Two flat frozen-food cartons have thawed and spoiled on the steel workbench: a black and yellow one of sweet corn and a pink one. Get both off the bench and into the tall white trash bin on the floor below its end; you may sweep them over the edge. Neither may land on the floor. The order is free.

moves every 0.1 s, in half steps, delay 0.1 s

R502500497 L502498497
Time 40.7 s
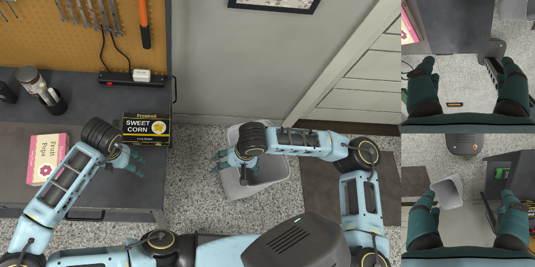C567 R548721319500600500400500505112t519434631i519566631m481566631r481434631e622682315 L461711313500600499600500495111t519566631i519434631m481434631r481566631e430663244

Lt500502499i500498499m500498499r500502499
Lt500510495i500490495m500490495r500510495
Lt500520489i500480489m500480489r500520489
Lt500524484i500475484m500475484r500525484
Lt500519486i500479485m500479485r500521485
Lt500511491
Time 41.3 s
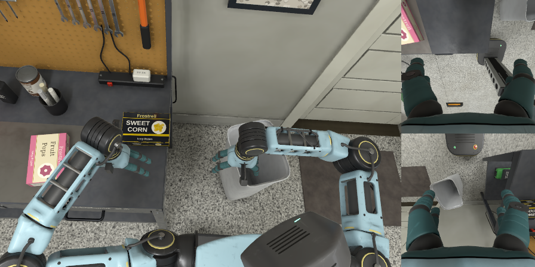C567 R548721319500600500400500505112t519434631i519566631m481566631r481434631e622682315 L461711313500600499600500495111t519590617i519411618m481411618r481589618e430663244

hold
hold
L498500499
L486510502
L468522508502498501500
L441538518502496501500
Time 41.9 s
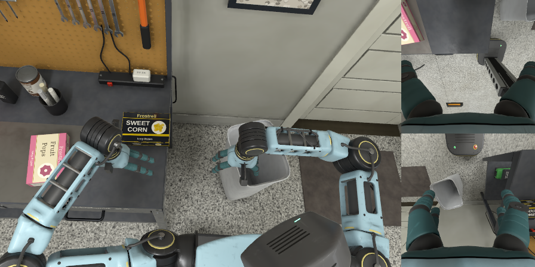C567 R548721319500600500400500505112t519434631i519566631m481566631r481434631e622682315 L460711314500600499600500495111t519595613i519406613m481406613r481594613e430663244

R501498498 L416554524502494501500
L398564530503494502500
L390572531503492502500
L387574532503492502500
L384574532503492502500
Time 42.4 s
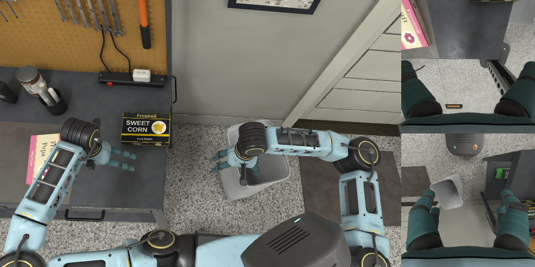C567 R547721319500600500400500505112t519434631i519566631m481566631r481434631e622682315 L444722319501600500600499499111t519594613i519406613m481406613r481594613e430663244

L384574532503494502500
L384574532505494504500
L384574532505492504500
L386574533505492504500
L386576533503492502500
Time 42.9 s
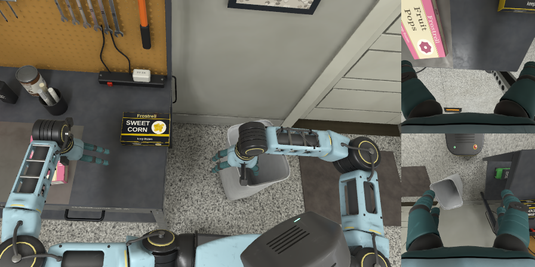C567 R547721320500600500400500505112t519434631i519566631m481566631r481434631e622682315 L420737327501600502600499504111t519594613i519406613m481406613r481594613e428669250

L386574533503492502500
L386574533503492502500
L392574533
L406570526502494504500
L423564521502494504500
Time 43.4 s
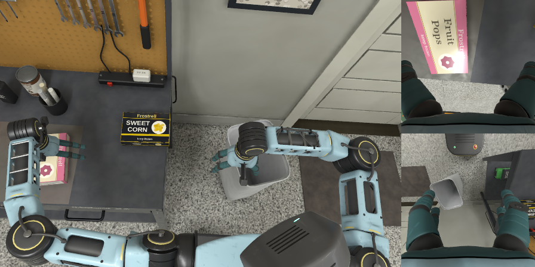C567 R547721320500600500400500505112t519434631i519566631m481566631r481434631e623682315 L395753335501600504600499509111t519594613i519406613m481406613r481594613e427688265

L446552514
L465538509
L482522504
L494510501
hold
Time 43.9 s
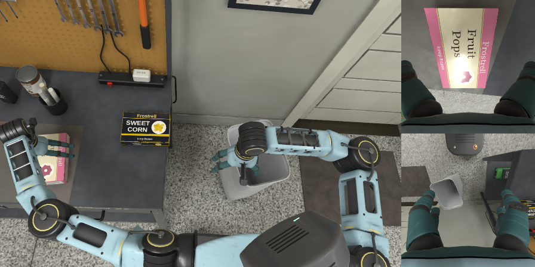C567 R548721320500600500400500505112t519434631i519566631m481566631r481434631e623682315 L385762338500600504599500512111t519594613i519406613m481406613r481594613e430696273

hold
hold
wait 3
L505496494
hold
L505496494
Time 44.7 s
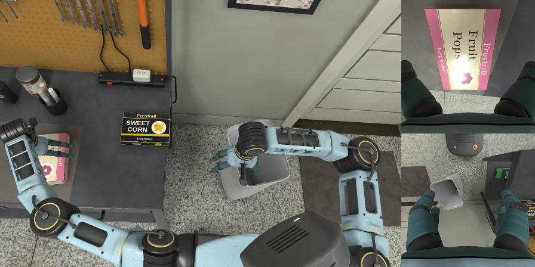C567 R548721320500600500400500505112t519434631i519566631m481566631r481434631e622682315 L385762338499600504599501512111t519594613i519406613m481406613r481594613e430696273

L504496495
hold
hold
L497512498t500494504i500506504m500506504r500494504
L491528498
L488546499t500495504i500506504m500506504r500494504
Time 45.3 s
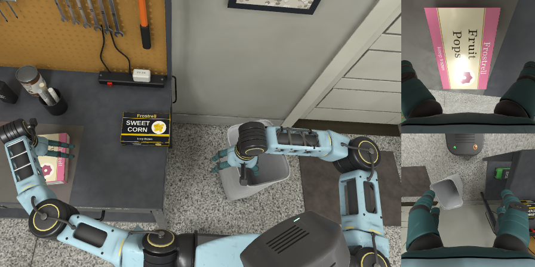C567 R548721320500600500400500505112t519434631i519566631m481566631r481434631e622682315 L385762338499600505599500512111t519593614i519406613m481406613r481594613e430696273

L492558501498498499500t500494503i500506503m500506503r500494503
L496554499t500497502i500504503m500504503r500496503
L501542498t500489507i500514509m500514509r500486509
L502524497t500497502i500506504m500506504r500494504
Lt500500499i500499499m500499499r500501499
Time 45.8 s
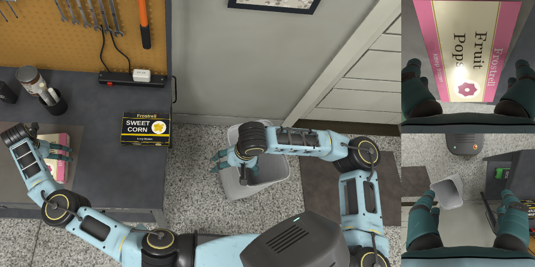C567 R547721320500600500400500505112t519434631i519566631m481566631r481434631e622682315 L383773338500600504599500513111t519583620i519417621m481417621r481583621e434702280

Lt500503498
hold
hold
hold
Lt500495504i500506504m500506504r500494504
Lt500489507i500512508m500512508r500488508
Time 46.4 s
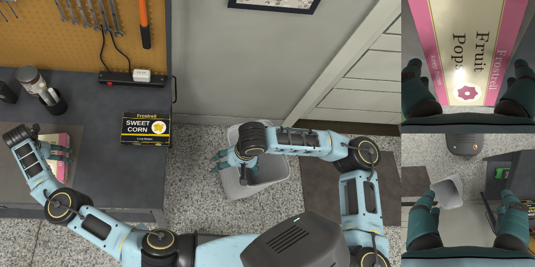C567 R547721320500600500400500505112t519434631i519566631m481566631r481434631e622682315 L383774338500600504599500513111t519583621i519417620m481417620r481583620e435702281

hold
Lt500488507i500514508m500514508r500486508
Lt500497502i500504502m500504502r500496502
Lt500488504i500518506m500518506r500482506
Lt500478506i500534508m500535508r500466508
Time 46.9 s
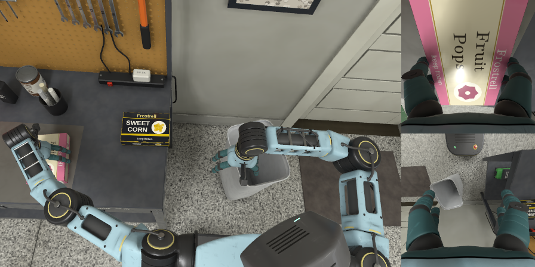C567 R548721319500600500400500505112t519434631i519566631m481566631r481434631e622682315 L383774338499600504599500513111t519573628i519426627m481426627r481573627e435702281

Lt500471506i500544507m500545507r500456507
Li500543507m500544507r500457507
hold
Lt500474506i500542506r500458506
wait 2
L502488497
L502472497502502501500
L502442497
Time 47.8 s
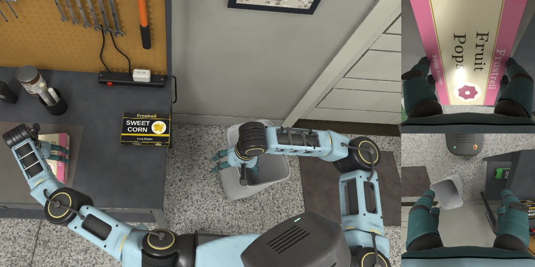C567 R548721320500600500400500505112t519434631i519566631m481566631r481434631e622682315 L383774338499600504599500513111t519569628i519430628m481429628r481570628e435702281

L504418495
L505412494
L505424494
L505450494
L504472495
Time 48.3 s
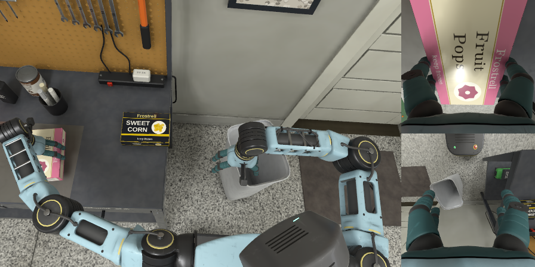C567 R548721319500600500400500505112t519434631i519566631m481566631r481434631e623682315 L383761338499600504599501512111t519569628i519430628m481429628r481570628e431697276

hold
hold
L505494496
hold
Rt500506500i500494500m500494500r500506500 L505492496
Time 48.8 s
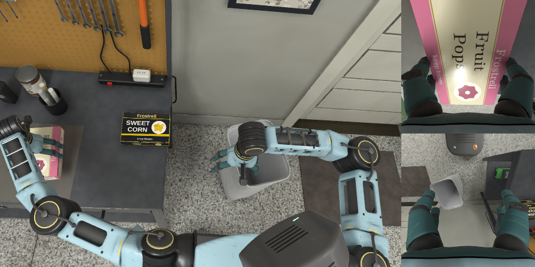C567 R547721320500600500400500505112t519434631i519566631m481566631r481434631e623682315 L383758338499600504599500512111t519569628i519430628m481429628r481570628e431696275

R506500499t500512500i500488500m500488500r500512500 L512476497
R509500502500500503500t500512500e507488498 L521456499
R511500506501500506500t500511500i500489500m500489500r500511500e517484498 L540424501501498498500e487474475
R515498509501500508500t500511500i500489500m500489500r500511500e524484495 L556400503500496497500e488462470
R519498515501500508500t500511500i500489500m500489500r500511500e526494495 L580392504500492493500
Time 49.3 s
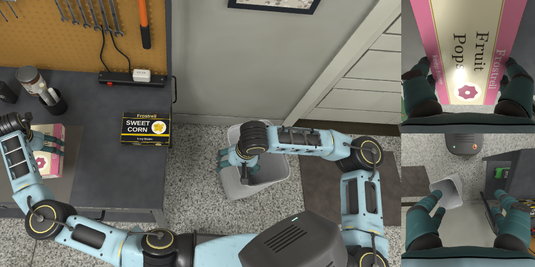C567 R548721321499600500400499505088t519448631i519553631m481553631r481447631e624681315 L386751339499600504599500512111t519569628i519430628m481429628r481570628e429694272

R524500518501500511500t500501500i500497500m500497500r500503500e530500493 L601404507499486489500
R527500524500500513500t500510500i500483500m500483500r500516500 L621430510498478483500
R528500526501500516500t500502500i500496500m500496500r500504500 L634456513496472479500
R530500530501500516500 L643474514495466476500
R531500532502500517500i500503499m500503499 L646486514494464472500
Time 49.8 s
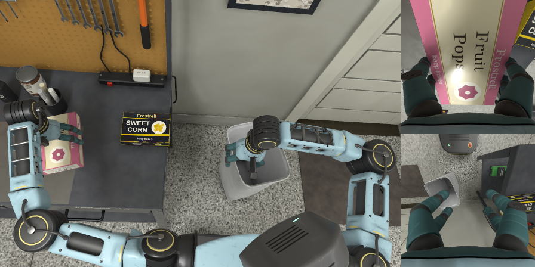C567 R553721326489599500401489505065t519459632i519540632m481540632r481460632e633682313 L410736342509600503596491528111t519569628i519430628m481429628r481570628e427687266

R533500533502500517500 L647492515492464471500
R533502533502500517500 L647496515492464471500
R533502533501500518500 L647496515491464473500
R533500533501500518500e536530482 L647496515489464471500
R533502533502500517500 L649496516486464472500
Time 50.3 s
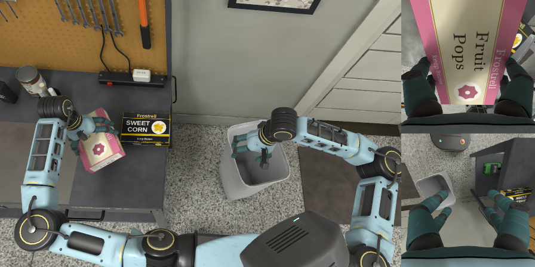C567 R558722332478598501403478504068t519458631i519542631m481542631r481458632e641685310 L436736345524597502584478549111t519569628i519430628m481429628r481570628e427687266

R533502533502500517500 L649496516486464472500
R533502533502500517500 L649500516485466473500
R533500533502500517500 L649500516484466472500
R531500532501500518500 L647502515484466472500
R531500532501500518500 L647506515481466473500
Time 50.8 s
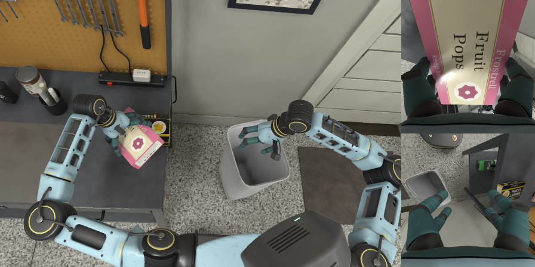C567 R564722340467594502406467504068t519458631i519542631m481542631r481458632e648690306 L466736348541591500565471571111t519569628i519430628m481429628r481570628e429692272

R533502533501502518500 L647510515481468473500
R533502533501502516500 L649514516481468473500
R533502533502500517500 L647518515480470474500
R531504532502500517500 L646522517477470475500
R528504532502500517500 L645526515477472475500
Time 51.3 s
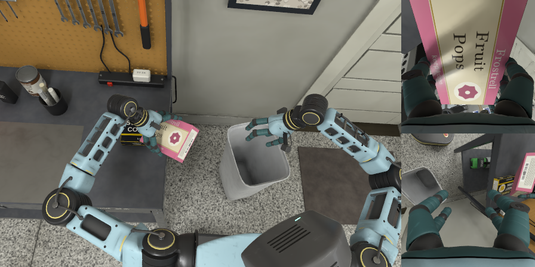C567 R570722348454589502411454504068t519458631i519542631m481542631r481458632e654694301 L498740352557582498540474588111t519569628i519430628m481429628r481570628e436702283

R527508531501500516500 L645530515477472475500
R522512530501500516500 L645534515477472475500
R516516528501500516500 L643538514474472475500
R510520523502500514500 L640542515474474475500
R503524520501500511500 L636542514473476476500
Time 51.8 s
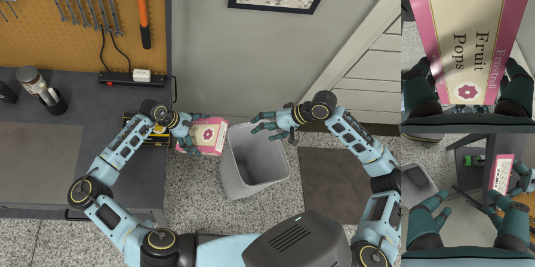C567 R574724353446584502416446504068t519458631i519542631m481542631r481458632e656696299 L523746355569572497520484597111t519569628i519430628m481429628r481570628e444711291

R497524513 L624540512476478479500
R491524508 L608534510479482481500i500543506r500460506
R489520501500500503500 L582526508484486485500
R488518499 L558518504489490489500
R488514499 L534510501
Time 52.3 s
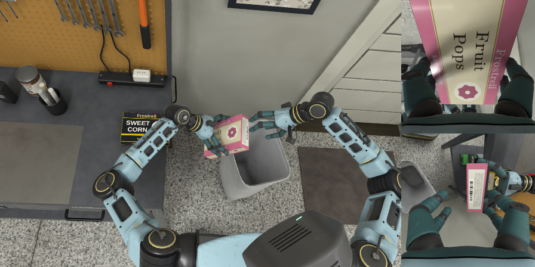C567 R573729356442582502418442503068t519458631i519542631m481542631r481458632e655699299 L545754358578562496507498600111t519569628i519430628m481429628r481570628e457720297

R490512497
R492508497
R495506496
hold
hold
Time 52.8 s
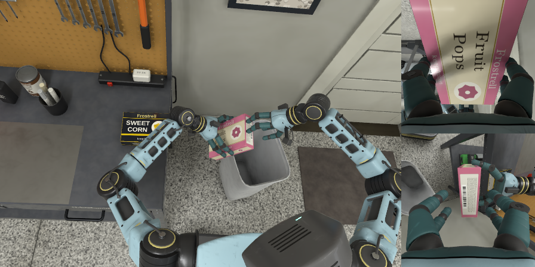C567 R571732356442581502419442503068t519458631i519542631m481542631r481458632e654701299 L549755358579561496505500600111t519569628i519430628m481429628r481570628e459722298

hold
hold
hold
hold
R499498494 L497498498
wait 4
R492508501
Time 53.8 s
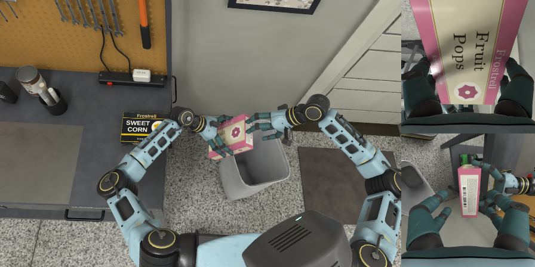C567 R571732356442581502419442503068t519458631i519542631m481542631r481458632e654701299 L548755358579561496505500600111t519569628i519430628m481429628r481570628e459722298

R484520505501502498500
R471538505e479508514
R462550504
R460552502
R464546500
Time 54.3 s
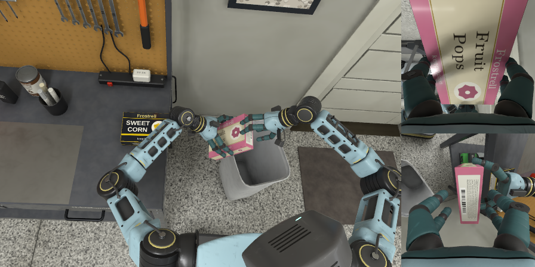C567 R566738357443582503418442504068t519458631i519542631m481542631r481458632e652702301 L548755358579561496505500600111t519569628i519430628m481429628r481570628e459722298

R471536498
R481526495
R490516497 L500496497
hold
hold
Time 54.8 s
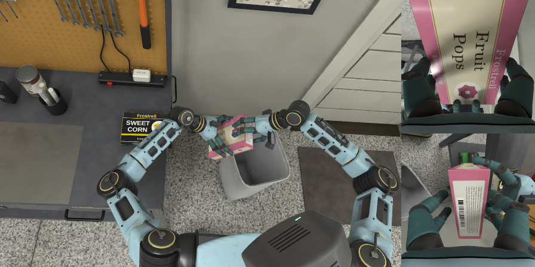C567 R562744358443582503418442504068t519458631i519542631m481542631r481458632e648705302 L548755358579561496505500600111t519569628i519430628m481429628r481570628e459722298

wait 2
Rt500504499i500495500m500495500r500504499
hold
Rt500504500i500495500m500495500r500504500
Rt500505500i500495500m500495500r500505500
Rt500505500i500495500m500495500r500505500
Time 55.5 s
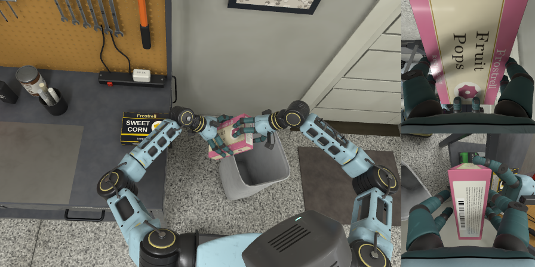C567 R561745358443582503418442504060t519462631i519538631m481538631r481462631e648705302 L548755358579561496505500600111t519569628i519430628m481429628r481570628e459722298

Rt500505500i500495500m500495500r500505500
Rt500505500i500495500m500495500r500505500
Rt500505500i500495500m500495500r500505500
Rt500505500i500495500m500495500r500505500
Rt500505500i500495500m500499500r500505500
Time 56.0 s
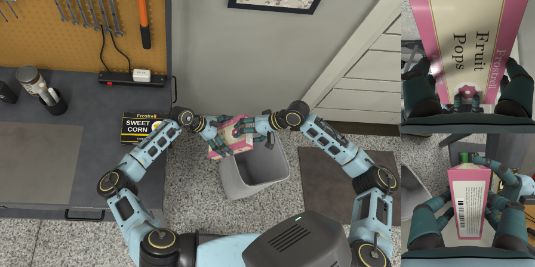C567 R561745358443582503418442504046t519469631i519532631m481532631r481469631e648705302 L548755358579561496505500600111t519569628i519430628m481429628r481570628e459722298

Rt500505500i500501500m500501500r500505500
Rt500505500i500501500m500501500r500505500
Rt500499500r500505500
Rr500505500
Rt500505499i500491499m500491499r500507499
Rt500516496i500476494m500476494r500522493
Rt500525491i500463486m500463486r500535484
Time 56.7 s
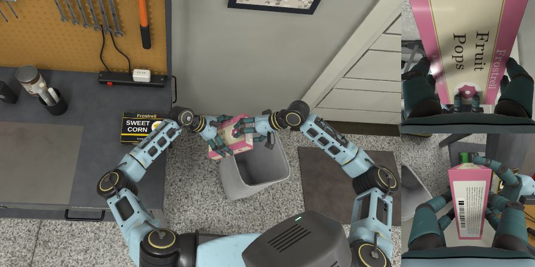C567 R561745358443582503418442504041t519474631i519531631m481531631r481475631e648705302 L548755358579561496505500600111t519569628i519430628m481429628r481570628e459722298

Rt500525489i500461483m500461483r500538480
Rt500525490r500537481
hold
Rt500523491
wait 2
L500498497t500487504i500521506m500521506r500480505
Lt500499500i500501500m500501500r500499500
Lt500502500i500498499m500498499r500502499
Lt500503500i500496498m500496498r500504498
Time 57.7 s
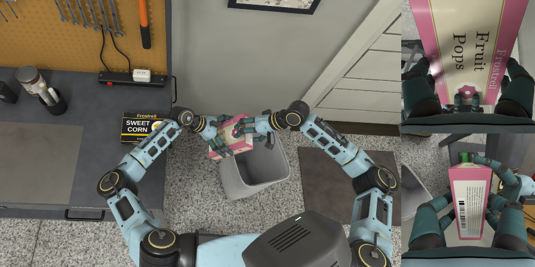C567 R561745358442582503418442504037t519476630i519530631m481530631r481477631e648705302 L548755358579561496505500600111t519571627i519428627m481428627r481571627e459722298

Lt500513493i500489494m500490494r500511494
Lt500525483i500478485m500477484r500523485
Lt500521484i500481487m500481487r500519487
Lt500512491
Lt500502498m500496497
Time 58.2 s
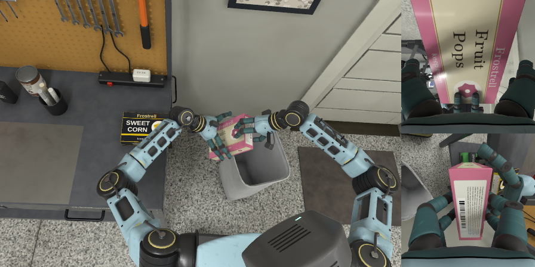C567 R561745358443582503418443504037t519476630i519530631m481530631r481477631e648705302 L548755359579561496505500600111t519593614i519410616m481409616r481590617e459722298

Li500498498
R502492497 L492492497
R508486496 L480482497
R520484497500500500500 L453468499500500503500
R533484500502500497500 L425456503500500507500
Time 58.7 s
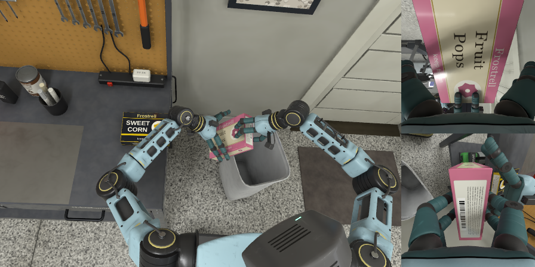C567 R562744358443582503418443504037t519476630i519530631m481530631r481477631e648705302 L547754359579561496505500600111t519594613i519408614m481405613r481591616e458721298

R544502506503500492500 L401458507499498517500r500504497
R551526512505502486500 L386472513501498528500
R557556518506502482500 L382490515501498538500
R561582522509502479500 L384506519500498543500
R564598524510502477500 L387514522499498547500
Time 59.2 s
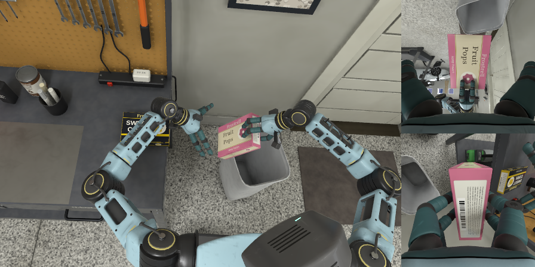C567 R570747360449586505414448503037t519476630i519530631m481530631r481477631e651704301 L528748361571570497503500600111t519594613i519408614m481405613r481595613e450714296

R566608526511502476500 L390516521501498548500
R566612526512502474500e492520497 L391518520499498550500
R568614527511502473500e487518500 L390518519499498550500
R568614527511504473500e483520502 L389520520499498550500
R566614528512504471500 L390520521502498550500
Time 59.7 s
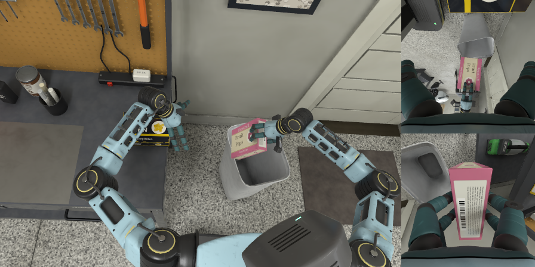C567 R583769366464593512407464501037t519476630i519530631m481530631r481477631e650709299 L506752365545589498502501600111t519594613i519408614m481405613r481595613e447707297

R566614528512502471500 L391520520502496550500
R565614527514502473500 L391522520502496550500
R566612526514502473500 L397524519500496546500
R566612526512502474500 L407526516502498540500
R562604525511502476500 L426528511501498531500
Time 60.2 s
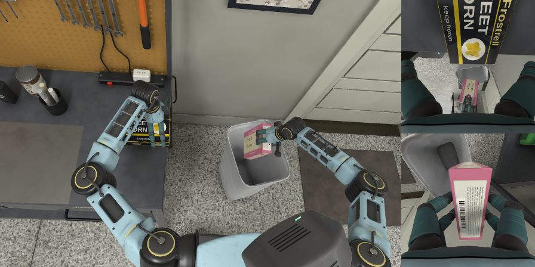C567 R598796373484597520401484501037t519477630i519530631m481530631r481477631e643716300 L481757371512599499499501600111t519594613i519408614m481405613r481595613e447703299

R554592521510502477500 L447526507501500521500
R543572516509502482500 L469520504500500513500
R531552512507502485500 L484512501
R521532506506502489500
hold
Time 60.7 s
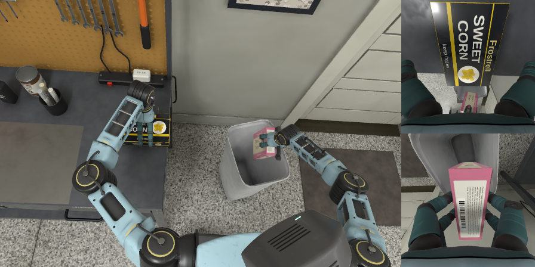C567 R608812377497597524400496502037t519477630i519530631m481530631r481477631e635721301 L472762373500600500499500600111t519594613i519408614m481405613r481595613e448703299

hold
hold
hold
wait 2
R500498497t500512496i500479494m500479494r500519493 L497512498t500489508i500506504m500512508r500488508
Rt500501500i500501500m500501500r500501500 L493528500
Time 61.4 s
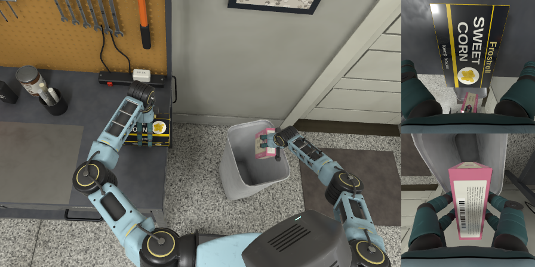C567 R609814377500597525400499502037t519477630i519530631m481530631r481477631e633722301 L472762373500600500499500600111t519594613i519408614m481405613r481595613e448703299

Rt500498500i500502500m500502500r500498500 L490546500t500494504i500506504m500510506
Rt500496500i500504500m500504500r500496500 L493556500501502498500t500496502i500506503m500503501r500496502
Rt500488501i500509500m500509500r500487500 L496552499i500504503m500501501r500498502
Rt500477500i500519499m500519499r500476499 L497540498t500490506i500514508m500512507r500487507
R502498497t500482501i500512500m500512500r500482500 L500524497t500497502i500505503m500506503r500494503
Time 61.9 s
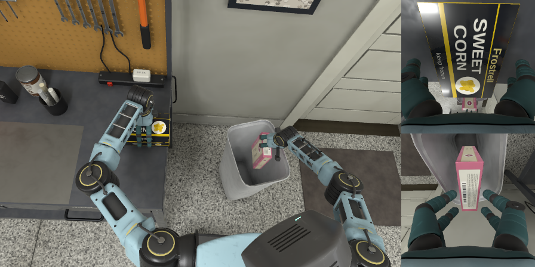C567 R609814378500597526400499502047t519471630i519534631m481535631r481472631e633722301 L470771373500600500499500600111t519584620i519416620m481416620r481583620e449706299

Rt500490500m500506500 Lt500492505i500513507m500514507r500486507
Rr500497500 Lt500504497i500495496m500495496r500506496
Ri500499500 Li500494496m500493496
Lm500490494r500510494
Lm500495497r500505497
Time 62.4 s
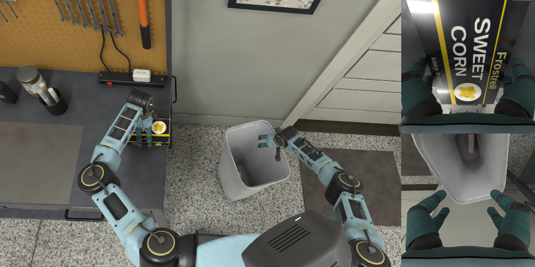C567 R609814378500597526400499502076t519454631i519546631m481546631r481455631e633722301 L470774373500600500500500600111t519581622i519422623m481422623r481578624e450707299

Li500498499
hold
hold
hold
hold
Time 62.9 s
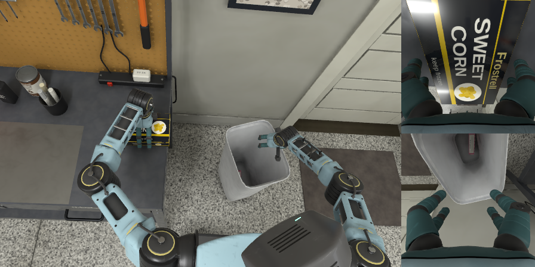C567 R609814377500597526400499502075t519454631i519546631m481546631r481455631e633722301 L470774373500600500500500600111t519582621i519417620m481417620r481583621e450707299

hold
hold
hold
hold
hold
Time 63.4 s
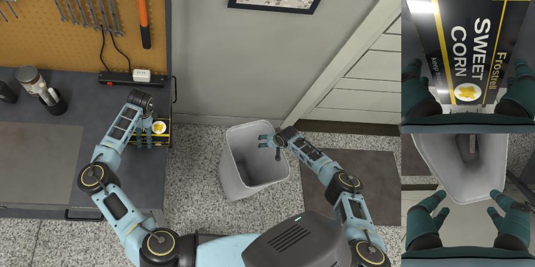C567 R609814377500597526400499502075t519454631i519546631m481546631r481455631e633722301 L470774373500600500500500600111t519582621i519417620m481417620r481583621e450707299

hold
hold
hold
hold
hold
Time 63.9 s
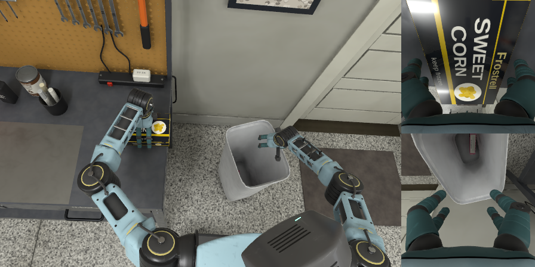C567 R609814377500597526400499502075t519454631i519546631m481546631r481455631e633722301 L470774373500600500500500600111t519582621i519417620m481417620r481583621e450707299

hold
hold
hold
Lt500495504i500505503m500505503r500495503
Lt500487508i500512508m500512508r500488507
Lt500488508i500512508m500512508r500488508
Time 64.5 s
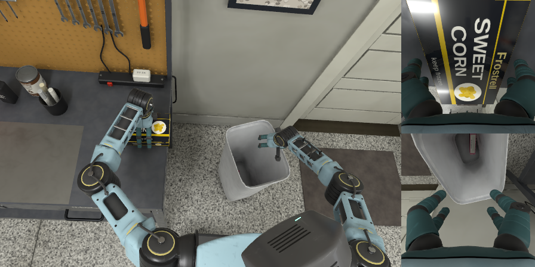C567 R609814377500597526400499502075t519454631i519546631m481546631r481455631e633722301 L470774373500600500500500600111t519582621i519418621m481417621r481582621e450707299

Lt500487507i500512508m500512508r500488508
Lt500501499i500512505m500512505r500489505
Lt500496502i500507503m500507503r500495502
Lt500485505i500523507m500523507r500480506
Lt500472508i500537508m500537508r500462508
Lt500469507i500543507m500543507r500456507
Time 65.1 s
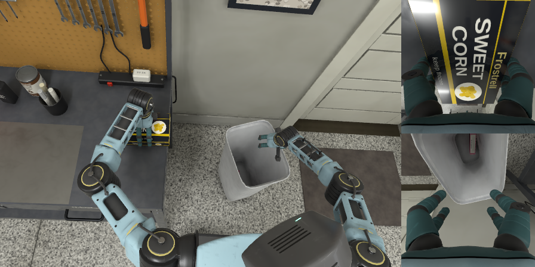C567 R609814377500597526400499502075t519454631i519546631m481546631r481455631e633722301 L470774373500600500500500600111t519572628i519429628m481429628r481572628e450707299

Li500543507m500543507
hold
Li500544506
Lm500543506
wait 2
L500496497499500502500
L498488499
L498472499
L498456499
L502452497
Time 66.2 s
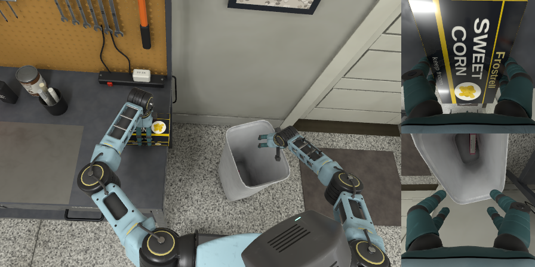C567 R609814378500597526400499502075t519454631i519546631m481546631r481455631e633722301 L470773373500600500500500600111t519569628i519430628m481430628r481569629e449707299

L504454495
L502466497
L502480497
hold
hold
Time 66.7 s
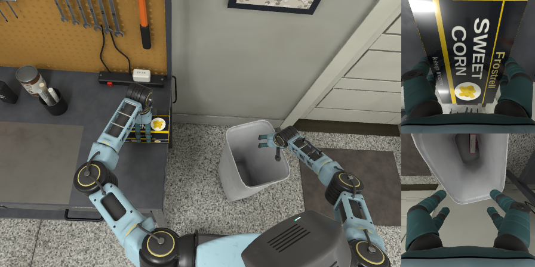C567 R609814378500597526400499502075t519454631i519546631m481546631r481455631e633722301 L470766373500600500500500600111t519569628i519430628m481430628r481569629e448704299

hold
L502494497
hold
L505494496
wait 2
L502494497t500472506i500543506r500461506
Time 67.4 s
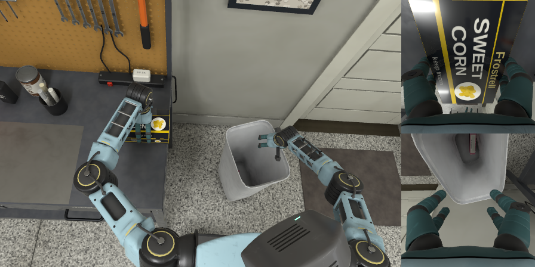C567 R609814378500597526400499502075t519454631i519546631m481546631r481455631e633722301 L470766373500600500500500600111t519569628i519430628m481430628r481569629e448704299

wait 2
R496482492499500504500t500503500i500496500m500496500r500504500 L518484493499500494500
R489460489497498508500t500512499i500482499m500483499r500518499 L536474490500500487500
R479428481495498514500t500504500i500493500m500494500r500507500e551468499 L567460486500500477500
R471402475494498518500t500515498i500478497m500478497r500522497 L594454479500502467500
R466386469491498521500t500496500i500506500m500506500r500493500 L615456475499502459500
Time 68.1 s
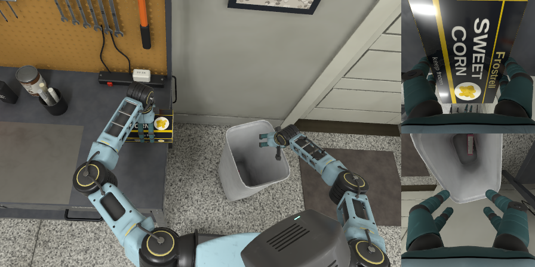C567 R607809377496597525400496502058t519462631i519536631m481536631r481465631e637720301 L475763372506600500499501600111t519569628i519430628m481430628r481569629e448704299

R463376466490498525500i500508500 L626462471497502455500
R460372467490498525500 L630470472498502453500
R459370468489498527500 L633476471499504452500
R459368468489496524500 L633482471501504450500
R459368468489496524500r500499500e531458496 L633486471499502449500
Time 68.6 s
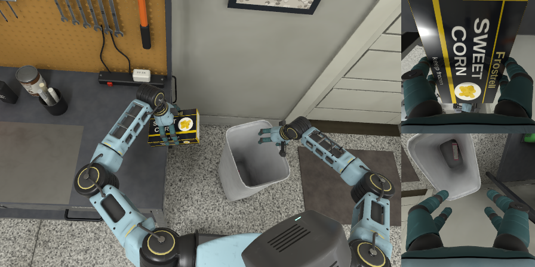C567 R599785371481596519402480501066t519458631i519541631m481541631r481459631e650711298 L500756367534594498501501600111t519569628i519430628m481430628r481569629e448707298

R457368467489496524500 L633492471499502449500
R457370467489496527500 L633496471498502450500
R457370467489496527500 L633498471499502452500
R457370467489496527500 L629498470501502453500
R457370467488498526500 L618498472501502456500
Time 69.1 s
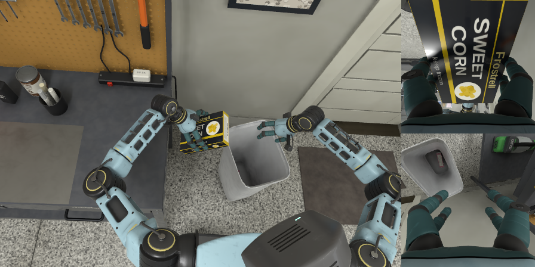C567 R590759365465593513407464501068t519458631i519542631m481542631r481458631e656704297 L527755362563577497503501600111t519569628i519430628m481430628r481569629e453715298

R457370467488498526500 L601498477501500460500
R454372467489498524500e501468508 L576498483500500470500
R450382469490496525500 L554498486499500479500
R442420473491496521500 L531496489500500487500
R439462478494496518500 L515496494t500471506r500462506
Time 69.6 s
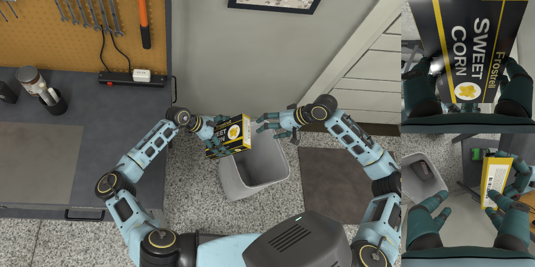C567 R580732358448585505415448503068t519458631i519542631m481542631r481458631e657697298 L547755358581559496504501600111t519569628i519430628m481430628r481569629e459723297

R447496487496498512500
R460512492
R479514494
hold
hold
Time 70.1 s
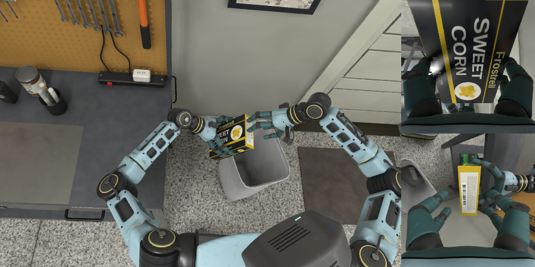C567 R571731357443582502418443503068t519458631i519542631m481542631r481458631e654699300 L548755358582558496504501600111t519569628i519430628m481430628r481569629e459723297

R500500497
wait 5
L498498496
hold
hold
hold
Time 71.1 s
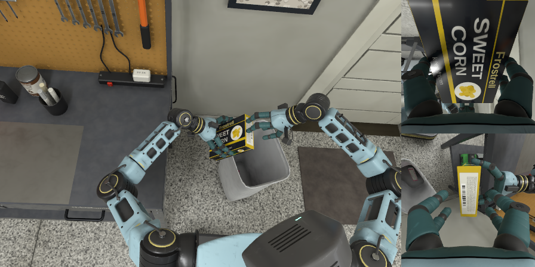C567 R571731357442582502418442503068t519458631i519542631m481542631r481458631e654699300 L548755358582558496504501600111t519569628i519430628m481430628r481569629e459723297

R491510498
R483522499
R470540500
R461552498 Lt499470506r500463506
R458556498
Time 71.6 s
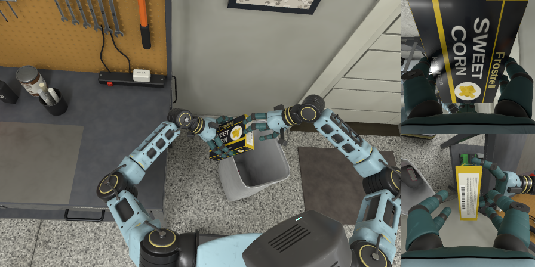C567 R568735357442582502418442503068t519458631i519542631m481542631r481458631e653701300 L548755358582558496504501600111t519569628i519430628m481430628r481569629e459723297

R464550498
R472538496500500500500
R481528495
R490516497 L500496497
hold
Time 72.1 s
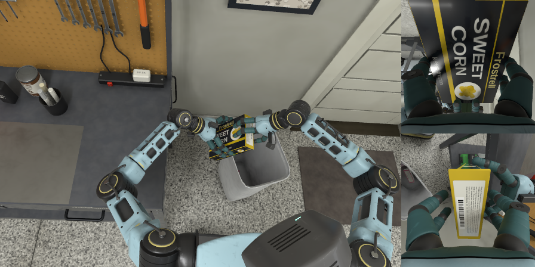C567 R562745357443582502418443504068t519458631i519542631m481542631r481458631e648705302 L548755358582558496504501600111t519569628i519430628m481430628r481569629e459723297

hold
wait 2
Rt500506500i500495500m500495500r500505500
hold
Ri500495500m500495500r500505500
Rt500505500i500495500m500495500r500505500
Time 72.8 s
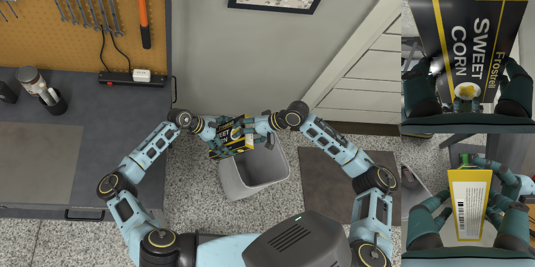C567 R561745357442582502418442504061t519462631i519539631m481539631r481461631e648705302 L548755358582558496504501600111t519569628i519430628m481430628r481569629e459723297

Rt500505500i500495500m500495500r500505500
Rt500505500i500495500m500495500r500505500
Rt500505500i500495500m500495500r500505500
Rt500505500i500495500m500495500r500505500
Rt500505500i500495500m500495500r500505500
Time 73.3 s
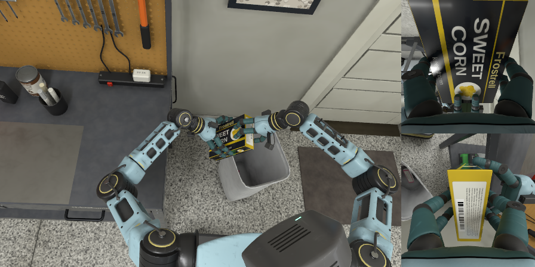C567 R561745357442582502418442504048t519469631i519533631m481533631r481467631e648705302 L548755358582558496504501600111t519569628i519430628m481430628r481569629e459723297

Rt500505500i500495500m500495500r500505500
Rt500504500i500501500m500499500r500505500
Rt500499500i500501500r500505500
Rt500504500i500492499m500492499r500507499
Rt500514496i500475494m500476493r500520494
Rt500523491i500463486m500463485r500534485 Lt500469506m500542506r500464506
Rt500526490i500461483m500461482r500538482
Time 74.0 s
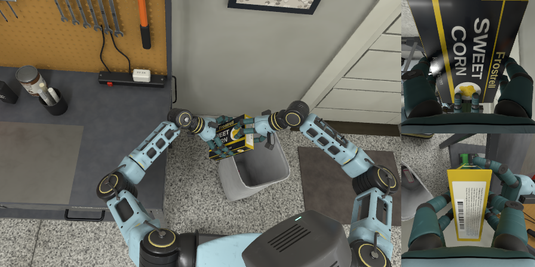C567 R561745357442582502418442504040t519474631i519530631m481529631r481473631e648705302 L548755358582558496504501600111t519569628i519430628m481430628r481569629e459723297

Rt500525490
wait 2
L500498497t500485505i500521506m500521506r500482505
Lt500499500i500501500m500501500r500499500
Lt500502500i500498499m500498499r500502499
Lt500503500i500497498m500497498r500504498
Lt500513493i500490494m500490494r500511494
Lt500524483i500477485m500477485r500523485
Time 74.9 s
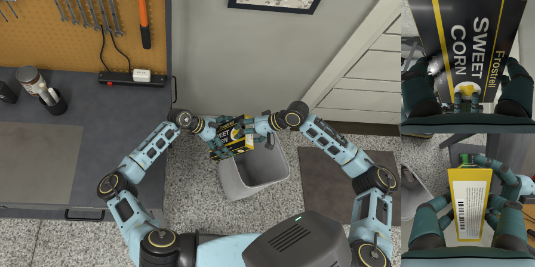C567 R561745357443582502418443504037t519475630i519528631m481528631r481475631e648705302 L548755358582557496504501600111t519572628i519426626m481426626r481572627e459723297

Li500481487m500481487r500520487
Lt500513490
Lt500505496i500496496
Lt500503498
R502492497 L492492497r500501499
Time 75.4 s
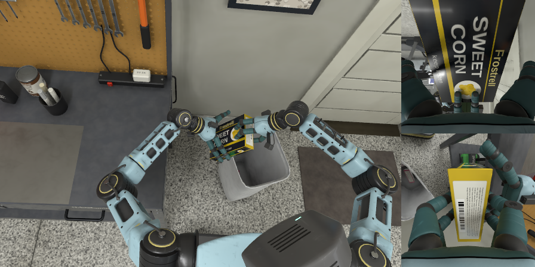C567 R561745357443582502418443504037t519475630i519529631m481528631r481475631e648705302 L548755358582557496504500600111t519594613i519408615m481408615r481593614e459723297

R508486496 L480484497
R518482499500500500500 L458470498
R533482500502502497500e516484495 L437454500
R545500504503502492500e519486492 L424446500
R553526510506502489500 L424444500
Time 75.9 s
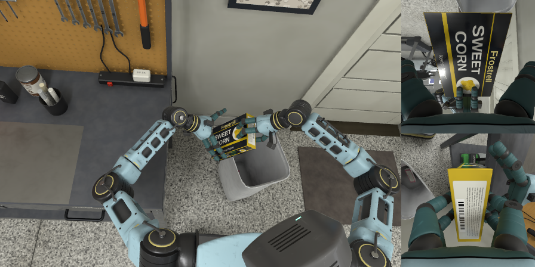C567 R564743358444583503417444504037t519475630i519529631m481528631r481475631e650703301 L541750358582558497504500600111t519595613i519408615m481409615r481594613e454720295

R556556516508502483500 L437454500
R561580519509502479500 L453464499
R564598522510502477500 L471476498
R566606523511502476500 L484486498
R567612524511502473500
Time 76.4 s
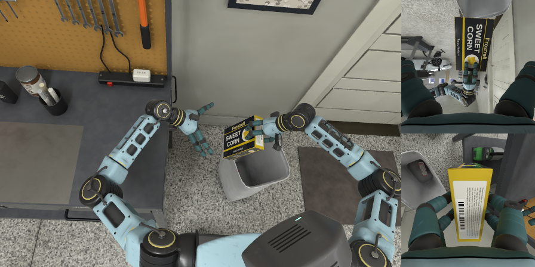C567 R575755361454588507412453502037t519475630i519529631m481528631r481475631e652705300 L531743359582557496504500600111t519595613i519408615m481409615r481594613e449716293

R567612524512502471500
R567614524512504471500e486520502
R567612524514504473500
R567612524514504473500
R567612524511502473500t500523491i500462482
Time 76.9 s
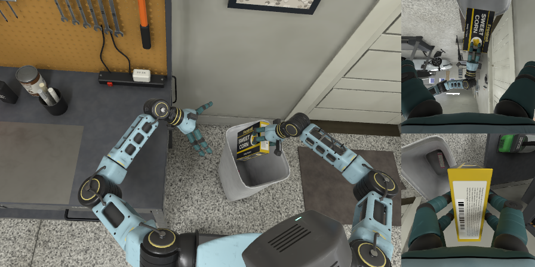C567 R588779367471595514404471501037t519475630i519529631m481528631r481475631e650710299 L530742359582557496504500600111t519595613i519408615m481409615r481594613e449716293

R566612523511502473500
R566612523512502471500
R561604522512502474500
R554590519513502477500
R542570515509502482500
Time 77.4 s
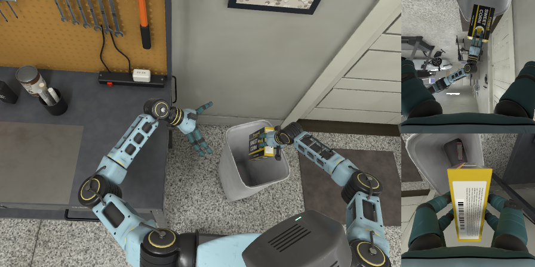C567 R602803372490597521401489501037t519475630i519528631m481528631r481475631e642717300 L530742359582557496504500600111t519595613i519408615m481409615r481594613e449716293

R531552509508502486500
R521532506
hold
R506502499502500497500
hold
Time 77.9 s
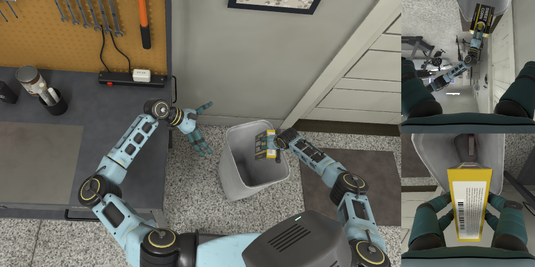C567 R609814375498597525400498502037t519475630i519528631m481528631r481475631e636721300 L530742359582557496504500600111t519595613i519408615m481409616r481594613e449716293

hold
hold
R500498497t500518495i500470489m500470489r500528489
R500496497t500506499i500489498m500489498r500510498
Rt500499500i500501500m500501500r500499500
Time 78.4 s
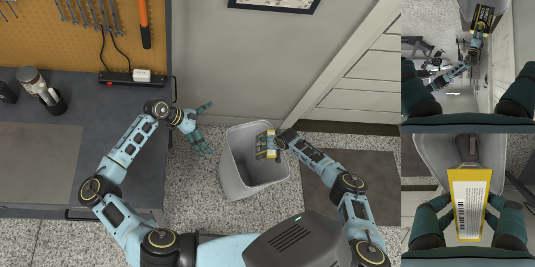C567 R609814375499597525400499502037t519475630i519529631m481528631r481475631e636721300 L530742359582557496504501600111t519595613i519408615m481409616r481594613e449716293

R500492497t500497500i500503500m500503500r500497500
Rt500495500i500505500m500505500r500496500
R499492494t500482500i500516499m500516499r500482499
R501488488496500499500t500471500i500528499m500527499r500471499
R501478483490500500500t500468501i500532500m500532500r500465500
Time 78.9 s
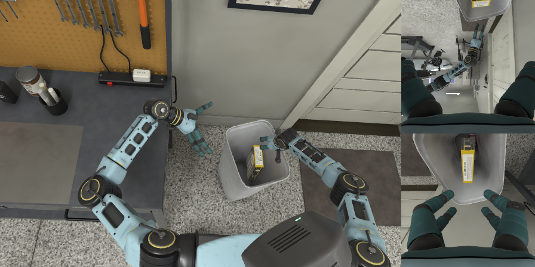C567 R609813375499597526400499502059t519463631i519538631m481538631r481465631e636721300 L530742359582557496504500600111t519595613i519408615m481409616r481594613e449716293

R502460471483500499500
R502444461477500500500t500487499e530466508
R502438458476500499500t500495499i500504499e528466506
R501440460476500499500e522470507
R502452468480500500500e514478505
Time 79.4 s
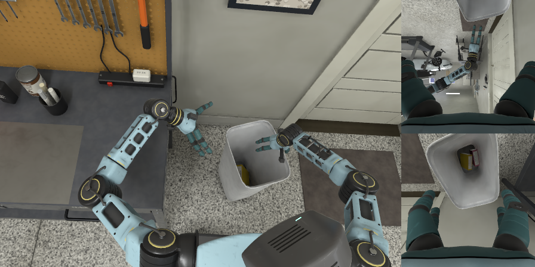C567 R609805369500599514400500502112t519434631i519566631m481566631r481434631e641717300 L530742359582557496504500600111t519595613i519408615m481409616r481594613e449716293

R501466476484500501500
R501478486490500500500
hold
hold
hold
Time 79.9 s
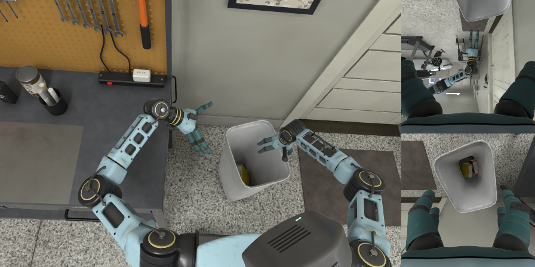C567 R609799365500600505400500502112t519434631i519566631m481567631r481434631e644713301 L530742359582557496504500600111t519595613i519408615m481409616r481594613e449716293

hold
hold
hold
hold
hold
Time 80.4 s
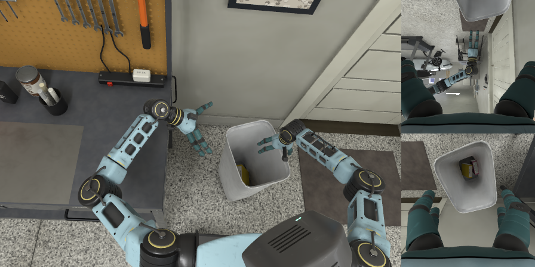C567 R609799365500600505400500502112t519434631i519566631m481567631r481434631e644713301 L530742359582557496504500600111t519595613i519408615m481409616r481594613e449716293

hold
hold
hold
hold
hold
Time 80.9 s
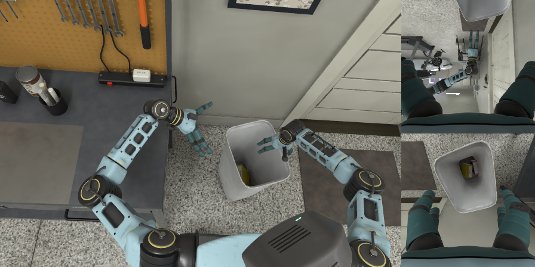C567 R609799365500600505400500502112t519434631i519566631m481567631r481434631e644713301 L530742359582557496504500600111t519595613i519408615m481409616r481594613e449716293

done
